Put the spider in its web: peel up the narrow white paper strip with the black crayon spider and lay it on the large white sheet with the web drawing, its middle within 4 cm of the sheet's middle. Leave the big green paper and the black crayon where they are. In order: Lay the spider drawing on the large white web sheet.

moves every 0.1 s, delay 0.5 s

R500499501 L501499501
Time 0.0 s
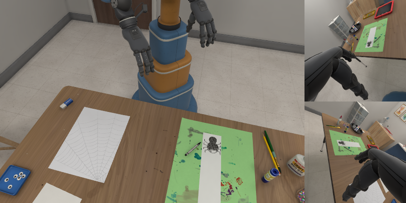C551 R490631405500600500550500414096t517487622i529606624m506607625r482607621e421564476 L546624437500600500450500587096t517513622i529394623m506393625r482393621e578580524

hold
Rr501490501
Rr504458495
Rr505437468
Rr504448448
Rr501477454
Rr500496476
L500499502
Rr500500497
R505501495500501500500t500506502i499494501m500494500 L508500502
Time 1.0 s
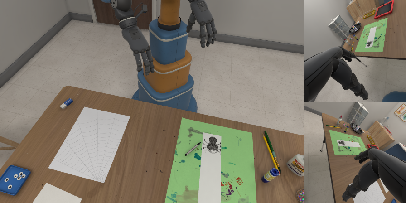C551 R490631405500600500550500413096t517487622i529606624m506607625r487551603e421564476 L546624437500600500450500587096t517513622i529394623m506393625r482393621e578580524

R510505486500503500500t500511502i499489501m500488500 L521501503
R516509475500505500500t500512502i499489501m500488500 L535504504
R520512466499507500500t500512500i499490500m500488500 L545505505
R523514462499508500500t500502500i500495500m500495500 L550506506e535497513
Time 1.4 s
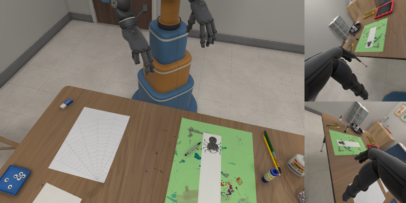C551 R490631405500600500550500413096t517487622i529606624m506607625r487540568e421564476 L546624437500600500450500587096t517513622i529394624m506393625r482393621e578580524

R523515462500508500500t500502499i500496500m500496500 L551506506e536495513
R522515462500508500500t500502500i500499500 L551505506e534493513
R522514462499508500500t500513500i500495500m500494499r500500498 L550505506e532492513
R523514462499508500500t500501500i500500499m500499500r500500501 L550506506e531490512
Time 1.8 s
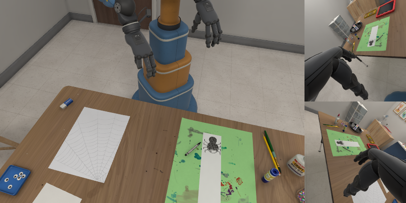C551 R495635396500600500545500411080t517499624i528594625m506595625r487540566e431571470 L557625438500600500450500587096t517513622i529394623m506393625r482393621e587581528

R523515463499508500500t500509500i500495500m500495500r500500499 L551506506e530489512
R520513466499507500500t500496499i500502500m500502500r500500501 L551506506e529488511
R516510472499506500500m500502500 L550506506e527487509
R512507479499504500500t500495500 L550505506e526486508
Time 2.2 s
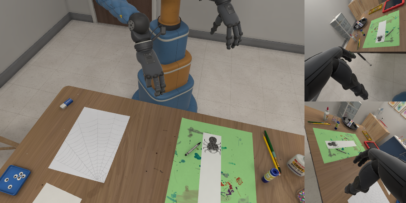C551 R505643379500600501534501406070t517503624i527590625m506590625r487540566e449577458 L580628440500600500450500587096t517513622i529394623m506393625r482393621e603578534

R509505485499503500500e514493480 L550505507e524486507
R505503491e506494484 L550506506e523486505
R500500496 L550506506
R499499501500501500500 L550505506
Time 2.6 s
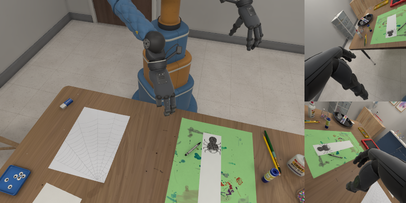C551 R514649362500600500523500403062t517508624i527587625m506587624r487540566e467577446 L602631442500600500450500587096t517513622i529394623m506393625r482393621e616572539

L549505506
L544505505
L537504504
L528502503
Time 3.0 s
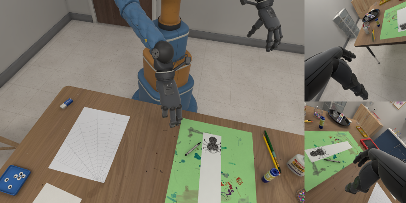C551 R518652356500600500519500402068t517505624i527589625m506589624r487540566e471575440 L625635444500600500450500587096t517513622i529394623m506393625r482393621e626566541

L520501503
L512500502
hold
hold
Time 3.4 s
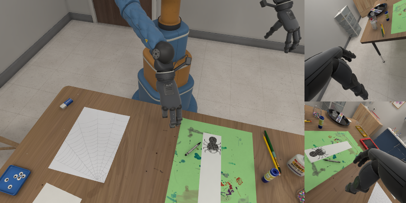C551 R518652357500600500518500402068t517505624i527589625m506589624r487540566e471575440 L646637446500600500450500587096t517513622i529394623m506393625r482393621e632561541

hold
hold
R499498500
L498498502
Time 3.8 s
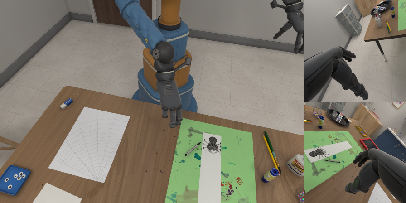C551 R518652357500600500518500402068t517505624i527589625m506589624r487540566e471575440 L654638447500600500450500587096t517513622i529394623m506393625r482393621e634559540

R498498501
R498498501 L499498501
hold
hold
hold
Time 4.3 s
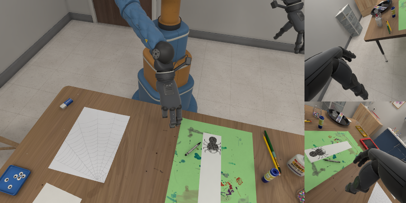C551 R518652356500600500518500402068t517505624i527589625m506589624r487540566e471575440 L653638447500600500450500587096t517513622i529394623m506393625r482393621e634559540

hold
L499498501
R500498501e498505500 Le504502500
Re496509500 Le505504501
Re496510501 Le505505502
Re496510501 Le504506502
Re496512501 Le504507502
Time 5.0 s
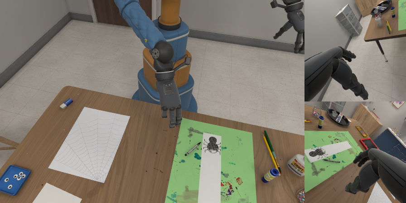C551 R517651356500600500518500402068t517505624i527589625m506589624r487540566e470575440 L653638447500600500450500587096t517513622i529394623m506393625r482393621e634559540

R499498500e495514501 Le505508503
Re495515500 L499497500e506509503
Re495516500 Le506510503
Re495517500 Le506510503
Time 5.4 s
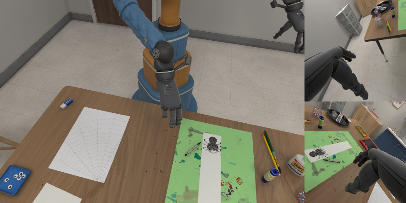C551 R517651357500600500518500402068t517505624i527589625m506589624r487540566e468579441 L653638447500600500450500587096t517513622i529394623m506393625r482393621e636561541

Re495519500 Le507511503
Re495520499 Le507512503
Re496520499 Le507513503
Re496520498 Le507512502
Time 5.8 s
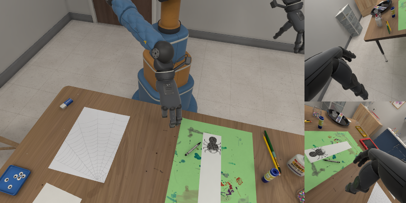C551 R517651356500600500518500402068t517505624i527589625m506589624r487540566e466586441 L653638447500600500450500587096t517513622i529394623m506393625r482393621e639565543

Re496520498 Le507512502
Re497520497 Le507512502
Re497520497 Le507512501
Re498520496 Le507512501
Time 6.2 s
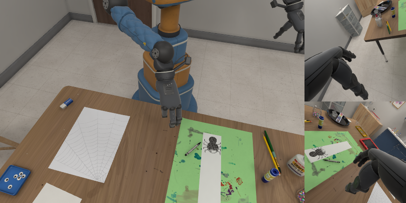C551 R517651356500600500518500402068t517505624i527589625m506589624r487540566e464595442 L653638447500600500450500587096t517513622i529394623m506393625r482393621e642571545

Re498520496 Le506513501
Re499519495 Le506513501
Re499519495 Le506512500
Re500519495 Le506512500
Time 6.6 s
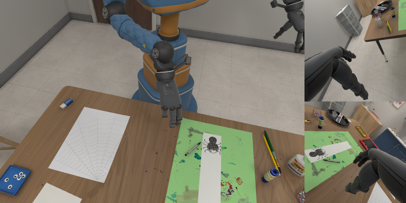C551 R517651356500600500518500402068t517505624i527589625m506589624r487540566e462604441 L653638447500600500450500586096t517513622i529394623m506393625r482393621e645576546

Re500519494 Le506512500
Re500519493 Le506512499
Re500519493 Le506512499
Re501519493 Le506512499
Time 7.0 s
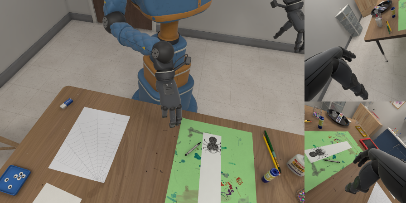C551 R517651356500600500518500402068t517505624i527589625m506589624r487540566e461613439 L653638447500600500450500587096t517513622i529394623m506393625r482393621e648581547

Re501518493 Le506512499
Re501517492 Le505511498
R499499501e501514493 Le505510498
R499500501e502511495 L499500501e503508498
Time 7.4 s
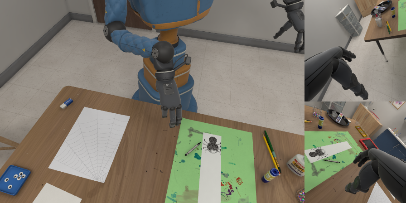C551 R517651356500600500518500402068t517505624i527589625m506589624r487540566e460621437 L653638447500600500450500587096t517513622i529394623m506393625r482393621e650586547

Re502509495 Le503507498
Re502508496 Le502506498
hold
Re501504497 Le501504498
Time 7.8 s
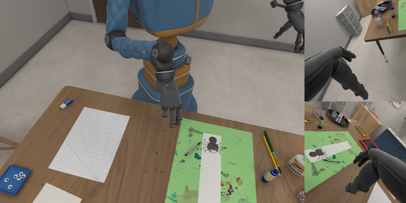C551 R517651356500600500518500402068t517505624i527589625m506589624r487540566e461629434 L653638447500600500450500587096t517513622i529394623m506393625r482393621e653591547

R499500501
hold
hold
hold
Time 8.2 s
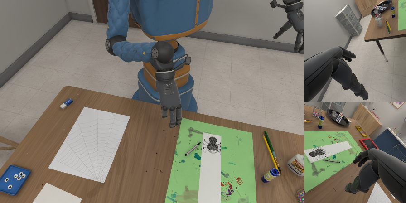C551 R517651356500600500518500402068t517505624i527589625m506589624r487540566e461632432 L653638447500600500450500587096t517513622i529394623m506393625r482393621e654593546

hold
hold
Re501503498 Le501503498
hold
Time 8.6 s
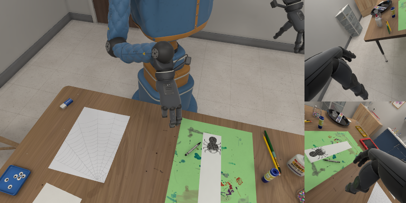C551 R517651357500600500518500402068t517505624i527589625m506589624r487540566e461632432 L653638447500600500450500587096t517513622i529394623m506393625r482393621e654593546

R499498500e502505496 L500498500e502504498
Re502505496 Le502504498
Re502507496 Le502506498
Re502507495 L499497501e502506498
Re502509494 Le503507498
Re502509493 Le503507498
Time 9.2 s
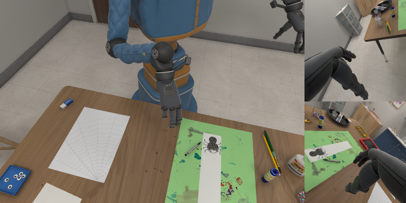C551 R517651357500600500518500402068t517505624i527589625m506589624r487540566e461634431 L653638447500600500450500587096t517513622i529394623m506393625r482393621e655594546

R499498501e503510493 Le503508497
Re503511492 Le504508497
Re504512491 Le504509497
Re504513490 Le504510496
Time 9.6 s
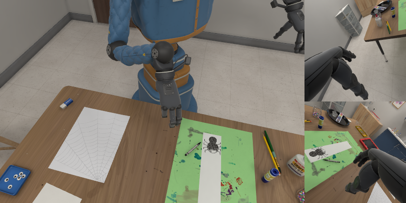C551 R517651356500600500518500402068t517505624i527589625m506589624r487540566e462637429 L653638447500600500450500587096t517513622i529394623m506393625r482393621e656596546

Re504513489 Le504511496
Re505514488 Le505511496
Re506514488 Le505512495
Re506514487 Le505513495
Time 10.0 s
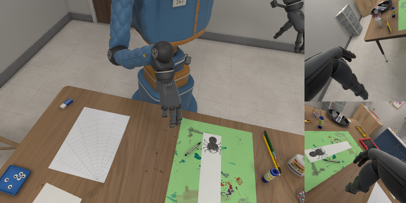C551 R517651357500600500518500402068t517505624i527589625m506589624r487540566e463642426 L653638447500600500450500587096t517513622i529394623m506393625r482393621e657600545

Re506514486 Le505513495
Re507514486 Le505513494
Re507514485 L499498500e505514493
Re508514484 Le505514493
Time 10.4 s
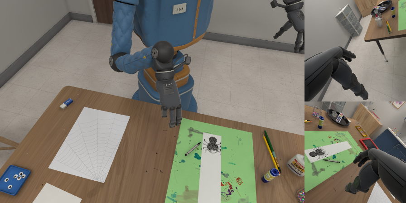C551 R517651357500600500518500402068t517505624i527589625m506589624r487540566e464649422 L653638447500600500450500587096t517513622i529394623m506393625r482393621e659604544

Re508514483 Le505514493
R500498500e497508478 Le505515492
R500498500e480497470 Le505516492
Re469488467 Le505516491
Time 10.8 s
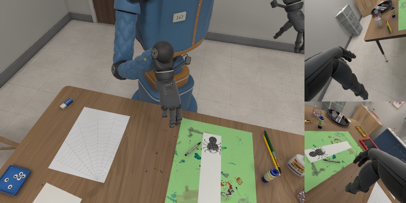C551 R517651357500600500518500402068t517505624i527589625m506589624r487540566e467655416 L653638447500600500450500587096t517513622i529394623m506393625r482393621e662609542

Re470485469 Le505516491
R499499501e476487473 Le505515490
Re482489477 Le506515490
Re486490480 Le505515489
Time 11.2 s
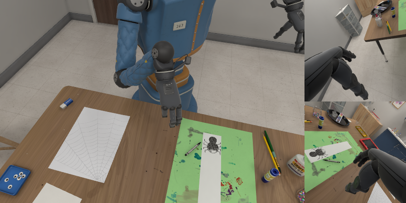C551 R518651356500600499519499402068t517505624i527589625m506589624r487540566e464658406 L653638447500600500450500587096t517513622i529394623m506393625r482393621e664615540

Re489492483 Le505515489
Re492493485 Le505515489
R499499501e493494486 Le505514489
Re494495488 Le505513489
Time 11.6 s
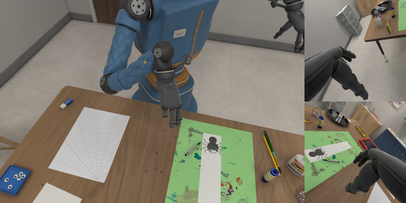C551 R517651356499600499518499402068t517505624i527589625m506589624r487540566e453652394 L653638447500600500450500587096t517513622i529394623m506393625r482393621e666621536

Re496496489 L499500501e504513489
Re497497491 Le504512490
Re498497492 Le504510490
Re498498493 L500499501e504509491
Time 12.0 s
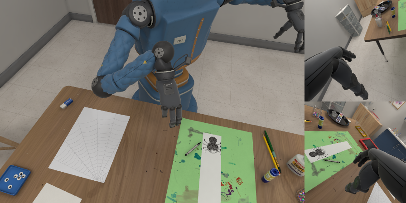C551 R517651356500600500518500402068t517505624i527589625m506589624r487540566e449648387 L653638447500600500450500586096t517513622i529394623m506393625r482393621e668626532

R499500500e498499494 Le503508492
Re499499496
Le502506494
R500499501
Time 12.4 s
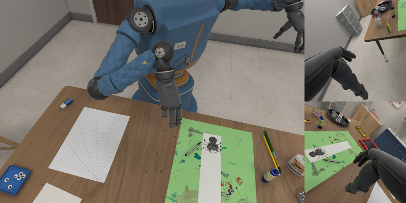C551 R517651357500600500518500402068t517505624i527589625m506589624r487540566e447646383 L653638447500600500450500587096t517513622i529394623m506393625r482393621e670631529

hold
hold
hold
R506501490500502500500e502492494
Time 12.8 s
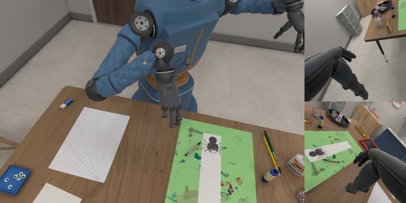C551 R517651356500600500518500402068t517505624i527589625m506589624r487540566e447646381 L653638447500600500450500587096t517513622i529394623m506393625r482393621e671633526

R513503477500504500500e506486490
R519504466500506500500e513485488
R522505460500508499500e520485487 L499499501
R524507457499509499500e525489487
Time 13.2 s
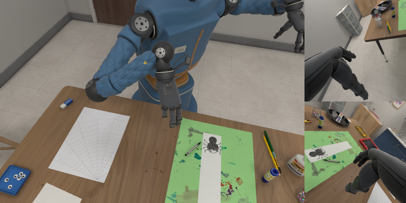C551 R517651356500600500518500402068t517505624i527589625m506589624r487540566e447646381 L653638447500600500450500587096t517513622i529394623m506393625r482393621e671633526

R524509456499509500500e532497488
R524510457499508500500e536503489
R525512457499508499500e538504491
R525514457499509499500e539503492
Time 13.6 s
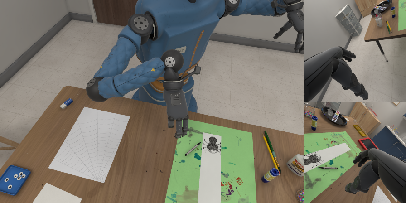C551 R525654343500600501510501400068t517505624i527589625m506589624r487540566e452639376 L653638447500600500450500586096t517513622i529394623m506393625r482393621e671634525

R524516459498509500500
R523521460498508500500
R521523463499508499500
R517523470499507499500
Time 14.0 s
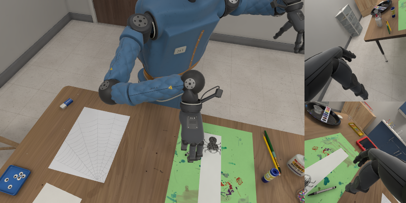C551 R536658323500600501497501400068t517505624i527589625m506589624r487540566e467638371 L653638447500600500450500587096t517513622i529394623m506393625r482393621e671634526

R513522478499506500500
R508519486
R505515492
R502509496
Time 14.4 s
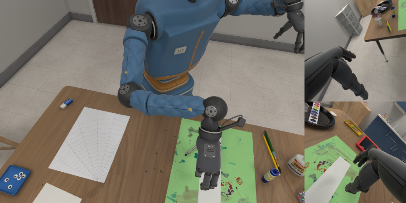C551 R546667305500600501484500401068t517505624i527589625m506589624r487540566e484639369 L653638447500600500450500586096t517513622i529394623m506393625r482393621e671634526

hold
hold
hold
R499511501
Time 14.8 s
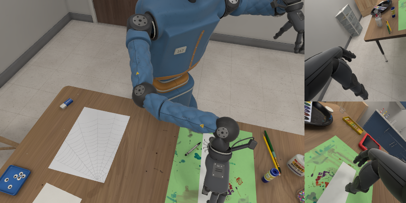C551 R550676297499600500478500402068t517505624i527589625m506589624r487540566e493640370 L653638447500600500450500587096t517513622i529394623m506393625r482393621e671634526

R499523501499501499500
R499524501
R499517501
R499510501
R499507501
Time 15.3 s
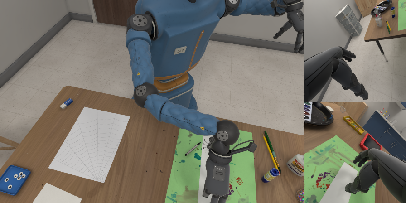C551 R551677297500600500479500402068t517505624i527589625m506589624r487540566e494641370 L653638447500600500450500587096t517513622i529394623m506393625r482393621e671634526

hold
hold
hold
Rt500505500i500495500m500495500
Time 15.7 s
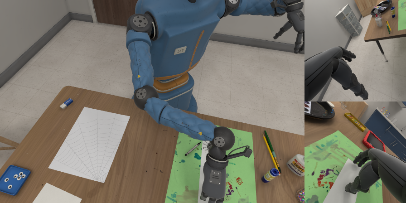C551 R551687297500600499478499403068t517505624i527589625m506589624r487540566e494646371 L653638447500600500450500587096t517513622i529394623m506393625r482393621e671634526

hold
hold
Ri500498500
Ri500498500m500498500
Rt501509500i500496500m500496500r500500498
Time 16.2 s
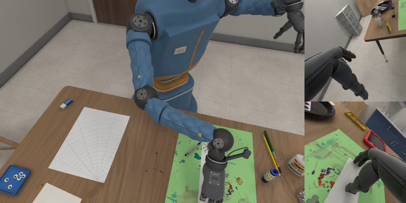C551 R551688297500600499478499403068t517504624i527589625m506589624r487540566e494646371 L653638447500600500450500587096t517513622i529394623m506393625r482393621e671634526

Rt501512500i500495500m500495500r500500497
Rt501512500i500495500m500494500
Rt501511500i500495500m500494500r500500497
Rt500507500r500500497
hold
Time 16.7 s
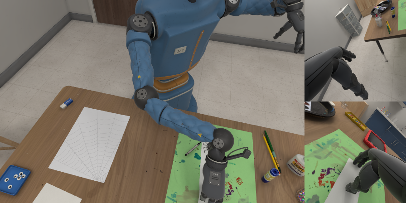C551 R551688297500600499478499403062t517506624i527583625m506586624r487540566e494646371 L653638447500600500450500587096t517513622i529394623m506393625r482393621e671634526

Rt500504500i500498500m500497500r500500497
Rt500503500r500501499
Rt500507499i500497499m500496499
R498500501t501511499i500495500m500494499r500501499
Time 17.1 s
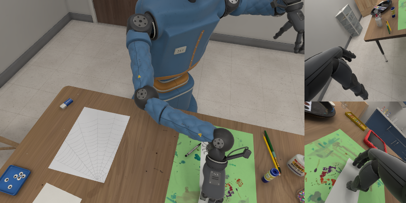C551 R551688297501600499478499403049t517513624i526578625m506581625r487540563e494646371 L653638447500600500450500587096t517513622i529394623m506393625r482393621e671634525

Rt501512499r500501498
Rt501511499i500495500m500495500
Rt500509498i500494499m500495499r500501498
Rt500508498i500494499m500495499
R499499501t500507499i500495499m500495499
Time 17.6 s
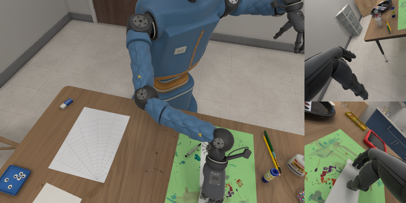C551 R551688297501600499478499403045t517515624i526575624m506577624r487541560e494646371 L653638447500600500450500587096t517513622i529394623m506393625r482393621e671634525

R499499501
Rt500505500i500497500m500496500r500500499
Ri500497500
Rt500504499i500496500m500497500
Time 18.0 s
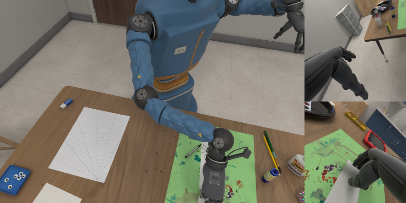C551 R551688297501600499478499403028t517525622i526569624m506571624r487542558e494646371 L653638447500600500450500587096t517513622i529394623m506393625r482393621e671634525

Rt500505499i500496500m500496500
Ri500496500
Rt501504499m500497499
Rt501504499i500497499m500497499
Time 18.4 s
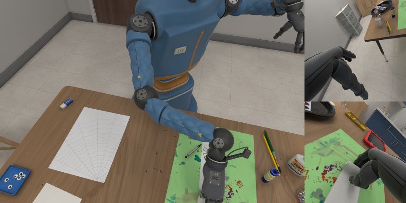C551 R551688297500600499478499403019t517530622i525565624m506567623r486542557e494646371 L653638447500600500450500587096t517513622i529394623m506393625r482393621e671634526

Ri500497499
Rm500498500
Rt500502500i500498500m500498500
Rt500502500i500498500
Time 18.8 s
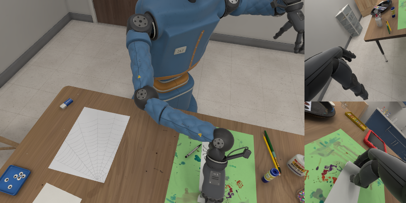C551 R551688297500600499478499403011t517534622i525561624m506563623r486542556e494646371 L653638447500600500450500587096t517513622i529394623m506393625r482393621e671634526

Rt500503500
R499496501499500500500i500497500m500498500
R499491501498500501500t500503499
R499483502497500501500t500503499m500498500
R499475502495500501500t500503499i500497499m500498500
R500465503493500501500
R500456504491500502500m500498500
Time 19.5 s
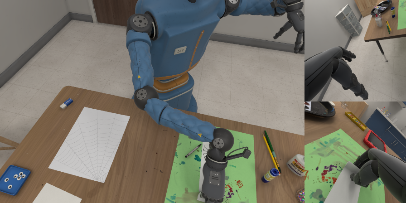C551 R551688297500600499478499403005t517537621i525558623m506560623r486542556e494646371 L653638447500600500450500587096t517513622i529394623m506393625r482393621e671634526

R500451505490500502500t500502500
R500451507490500502500e499482496
R500451508490500502500t500503500i500498500
R500451508491500503500m500499500
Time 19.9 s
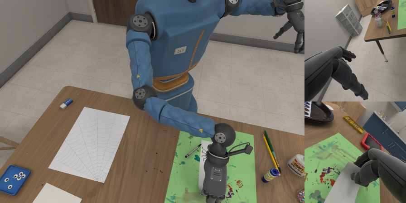C551 R551679297499600492478492403001t517539621i524556623m506558623r486542556e492643370 L653638447500600500450500587096t517513622i529394623m506393625r482393621e671634526

R501452510491500503500m500498499
R502452512490500502500t501504499i500496499
R502456512491500502500m500498499
R501463511492500502500m500498500e504484499
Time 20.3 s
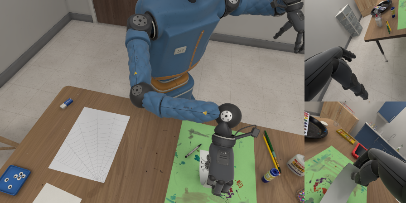C551 R551656299495597475478475406000t517540621i524556623m506557623r486542556e490636369 L653638447500600500450500587096t517513622i529394623m506393625r482393621e671634526

R501476508495501501500e503488499
R499489504
R499498501500500500500t500505499m500498499
Ri500496499
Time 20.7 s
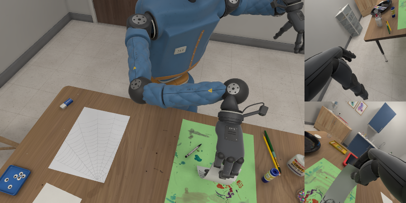C551 R552637303492593463479462410000t517540622i524555624m506556623r486542556e491629368 L653638447500600500450500587096t517513622i529394623m506393625r482393621e671634526

hold
Rm500497499
Rt501505498i500495498
hold
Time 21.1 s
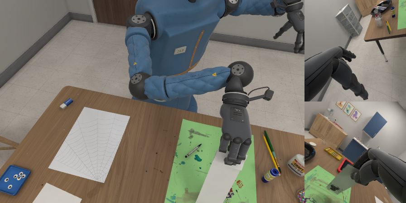C551 R552629305490590458479457412000t517540622i524555624m506555623r486542556e491626367 L653638447500600500450500587096t517513622i529394623m506393625r482393621e671634525

hold
hold
hold
hold
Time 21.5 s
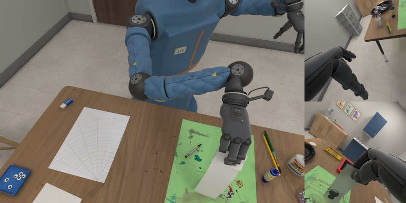C551 R552629305491590458479457412000t517540622i524555624m506555623r486542556e491626368 L653638447500600500450500587096t517513622i529394623m506393625r482393621e671634525

hold
hold
hold
hold
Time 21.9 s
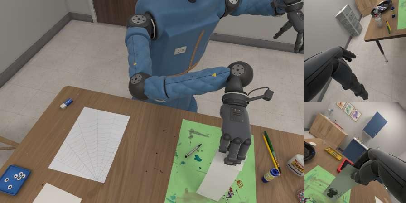C551 R552629305491590458479457412000t517540622i524555624m506554623r486542556e491626368 L653638447500600500450500587096t517513622i529394623m506393625r482393621e671634525

hold
R486498503
R472498506
R459499510
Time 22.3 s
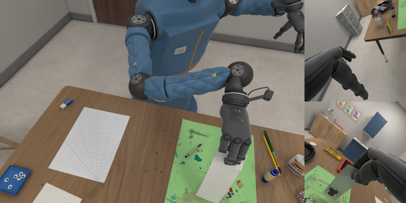C551 R552629305491590458479457412000t517540622i524555624m506554623r486542556e491626368 L653638447500600500450500587096t517513622i529394623m506393625r482393621e671634525

R451499513
R448499515
R449499517e451502510
R450499519
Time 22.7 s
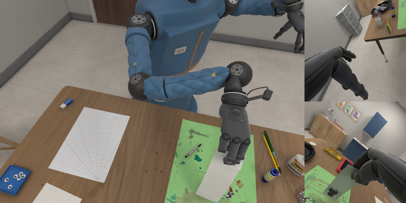C551 R548629306491590458480457412000t517540622i524555624m506554623r486542556e485627367 L653638447500600500450500587096t517513622i529394623m506393625r482393621e671634525

R450499521
R451500523
R452499525
R453498527
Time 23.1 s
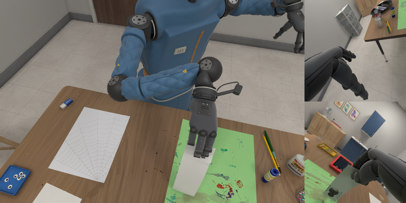C551 R528629311491590457480456412000t517540622i524555624m506554623r486542556e464630370 L653638447500600500450500587096t517513622i529394623m506393625r482393621e671634526

R454499528
R455499529
R457499531
R458498533
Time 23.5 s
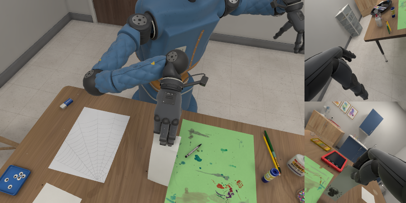C551 R506629321491590457480456412000t517540622i524555624m506554623r486542556e442629379 L653638447500600500450500587096t517513622i529394623m506393625r482393621e671634526

R458498534501500500500e463469564
R458498534506500499500e471477565
R459499534512501497500
R461498535514501497500
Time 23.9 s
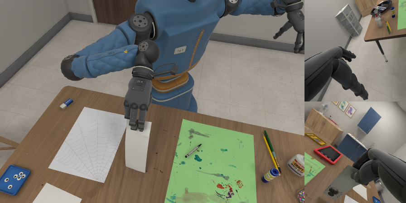C551 R486629333491590457480456412000t517540622i524555624m506554623r486542556e421621398 L653638447500600500450500587096t517513622i529394623m506393625r482393621e671634526

R462498535514500497500
R462500535514500496500
R462502533515501496500e498504544
R466509520515501497500
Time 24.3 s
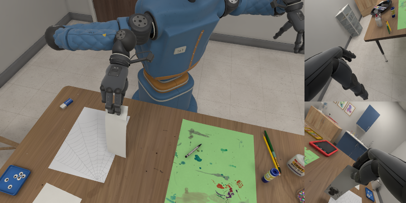C551 R468630348492592463479462410000t517540622i524555624m506554623r486542556e407609428 L653638447500600500450500586096t517513622i529394623m506393625r482393621e671634526

R472516503513501498500
R481519487508500499500
R489520477
R492523469
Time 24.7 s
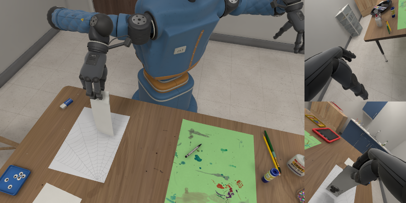C551 R452630364497598483477483404000t517540622i524555624m506554623r486542556e404609452 L653638447500600500450500587096t517513622i529394623m506393625r482393621e671634525

R491526466
R491529466
R492531467
R493533469
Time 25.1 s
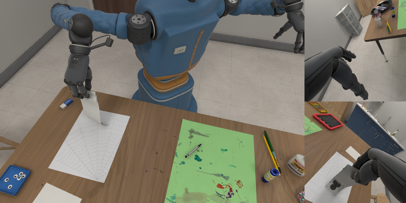C551 R441637364500600499476499403000t517540622i524555624m506554623r486542556e404609452 L653638447500600500450500587096t517513622i529394623m506393625r482393621e671634525

R493536471e503508473
R493537473499501500500e503510474
R495538476e504509475
R496536482499500500500
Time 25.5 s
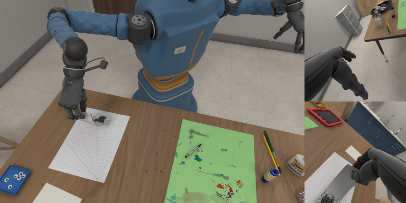C551 R437650349500600499476499403000t517540622i524555624m506554623r486542556e405610441 L653638447500600500450500587096t517513622i529394623m506393625r482393621e671634525

R497533487
R498527491
R499522495
R499517498
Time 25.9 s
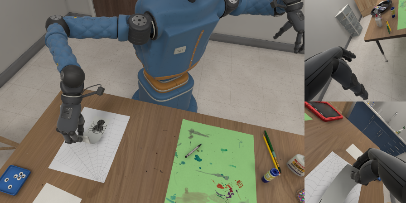C551 R434667336500600499476499403000t517540622i524555624m506554623r486542556e406613431 L653638447500600500450500587096t517513622i529394623m506393625r482393621e671634526

R500511499
R500505500
hold
hold
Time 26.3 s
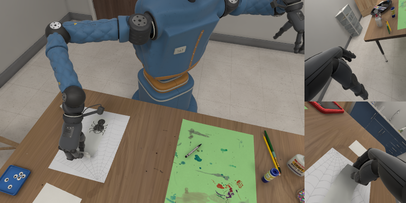C551 R433681331500600499476499403000t517540622i524555624m506554623r486542556e407614425 L653638447500600500450500587096t517513622i529394623m506393625r482393621e671634526

hold
R500499501
hold
R501499501
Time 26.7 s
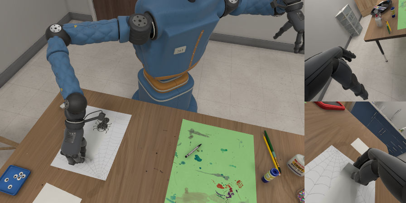C551 R433686330500600499476499403000t517540622i524555624m506554623r486542556e407615424 L653638447500600500450500587096t517513622i529394623m506393625r482393621e671634525

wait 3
Rt500504499i500497499m500500499r500500501
Rt500495501i501505501m500507501r500499504
Rt500485502i501515501m500516502r500499505
Rt500481501i501516500m500517501r500497507
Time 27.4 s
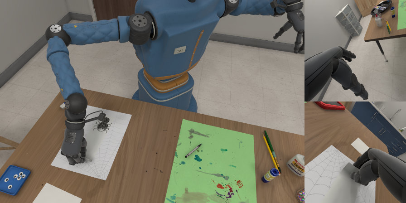C551 R433686330500600499476499403000t517539622i524555624m506554623r486542556e407615423 L653638447500600500450500587096t517513622i529394623m506393625r482393621e671634525

Rt499482501i501513500r500498507
Rt499492500r500499505
Ri500502500
Rr500501501
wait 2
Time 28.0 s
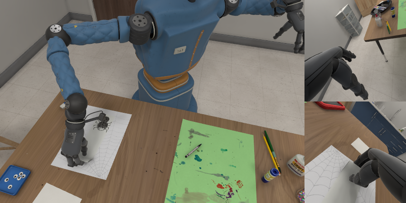C551 R433686330500600499476499403029t517525624i526569625m506571625r487540563e407615423 L653638447500600500450500587096t517513622i529394623m506393625r482393621e671634525

R500494502t500495500i501506500m500505500
R500486502t500490500i501511500m500511500
R500475503t500485500i501515500m500515500
R501466504t500483500i502517500m500517500
R501462505t500486500i501513500m500513500e498500507
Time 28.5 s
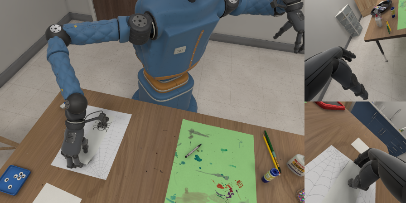C551 R433686330500600499476499403037t516520624i526573625m506573624r487540567e407615423 L653638447500600500450500587096t517513622i529394623m506393625r482393621e671634525

R501460504
R500462504
R501468504
R501477503
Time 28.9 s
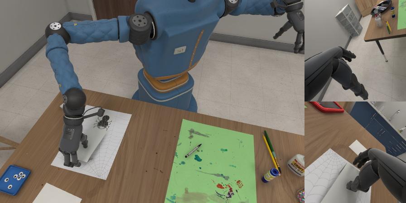C551 R433676331500600499476499403067t516505624i527589625m506589625r487540567e407613426 L653638447500600500450500587096t517513622i529394623m506393625r482393621e671634525

R500489502
hold
hold
hold
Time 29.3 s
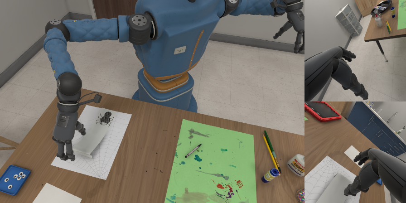C551 R434661332500600499476499403083t516497624i528596625m506596624r487540567e406613429 L653638447500600500450500587096t517513622i529394623m506393625r482393621e671634525

R500498501
hold
hold
hold
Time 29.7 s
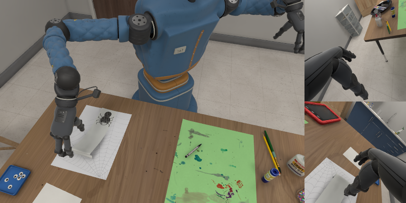C551 R434658333500600499476499403083t516497624i528596625m506596624r487540567e406613429 L653638447500600500450500587096t517513622i529394623m506393625r482393621e671634525

hold
hold
hold
hold
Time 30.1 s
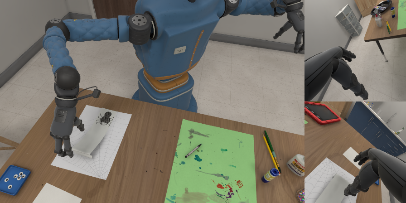C551 R434658333500600499476499403083t516497624i528596625m506596624r487540567e406613429 L653638447500600500450500587096t517513622i529394623m506393625r482393621e671634525

hold
hold
hold
hold
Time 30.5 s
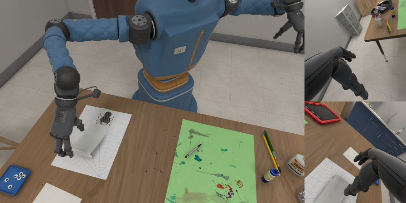C551 R434658333500600499476499403083t516497624i528596625m506596624r487540567e406613429 L653638447500600500450500587096t517513622i529394623m506393625r482393621e671634525

done
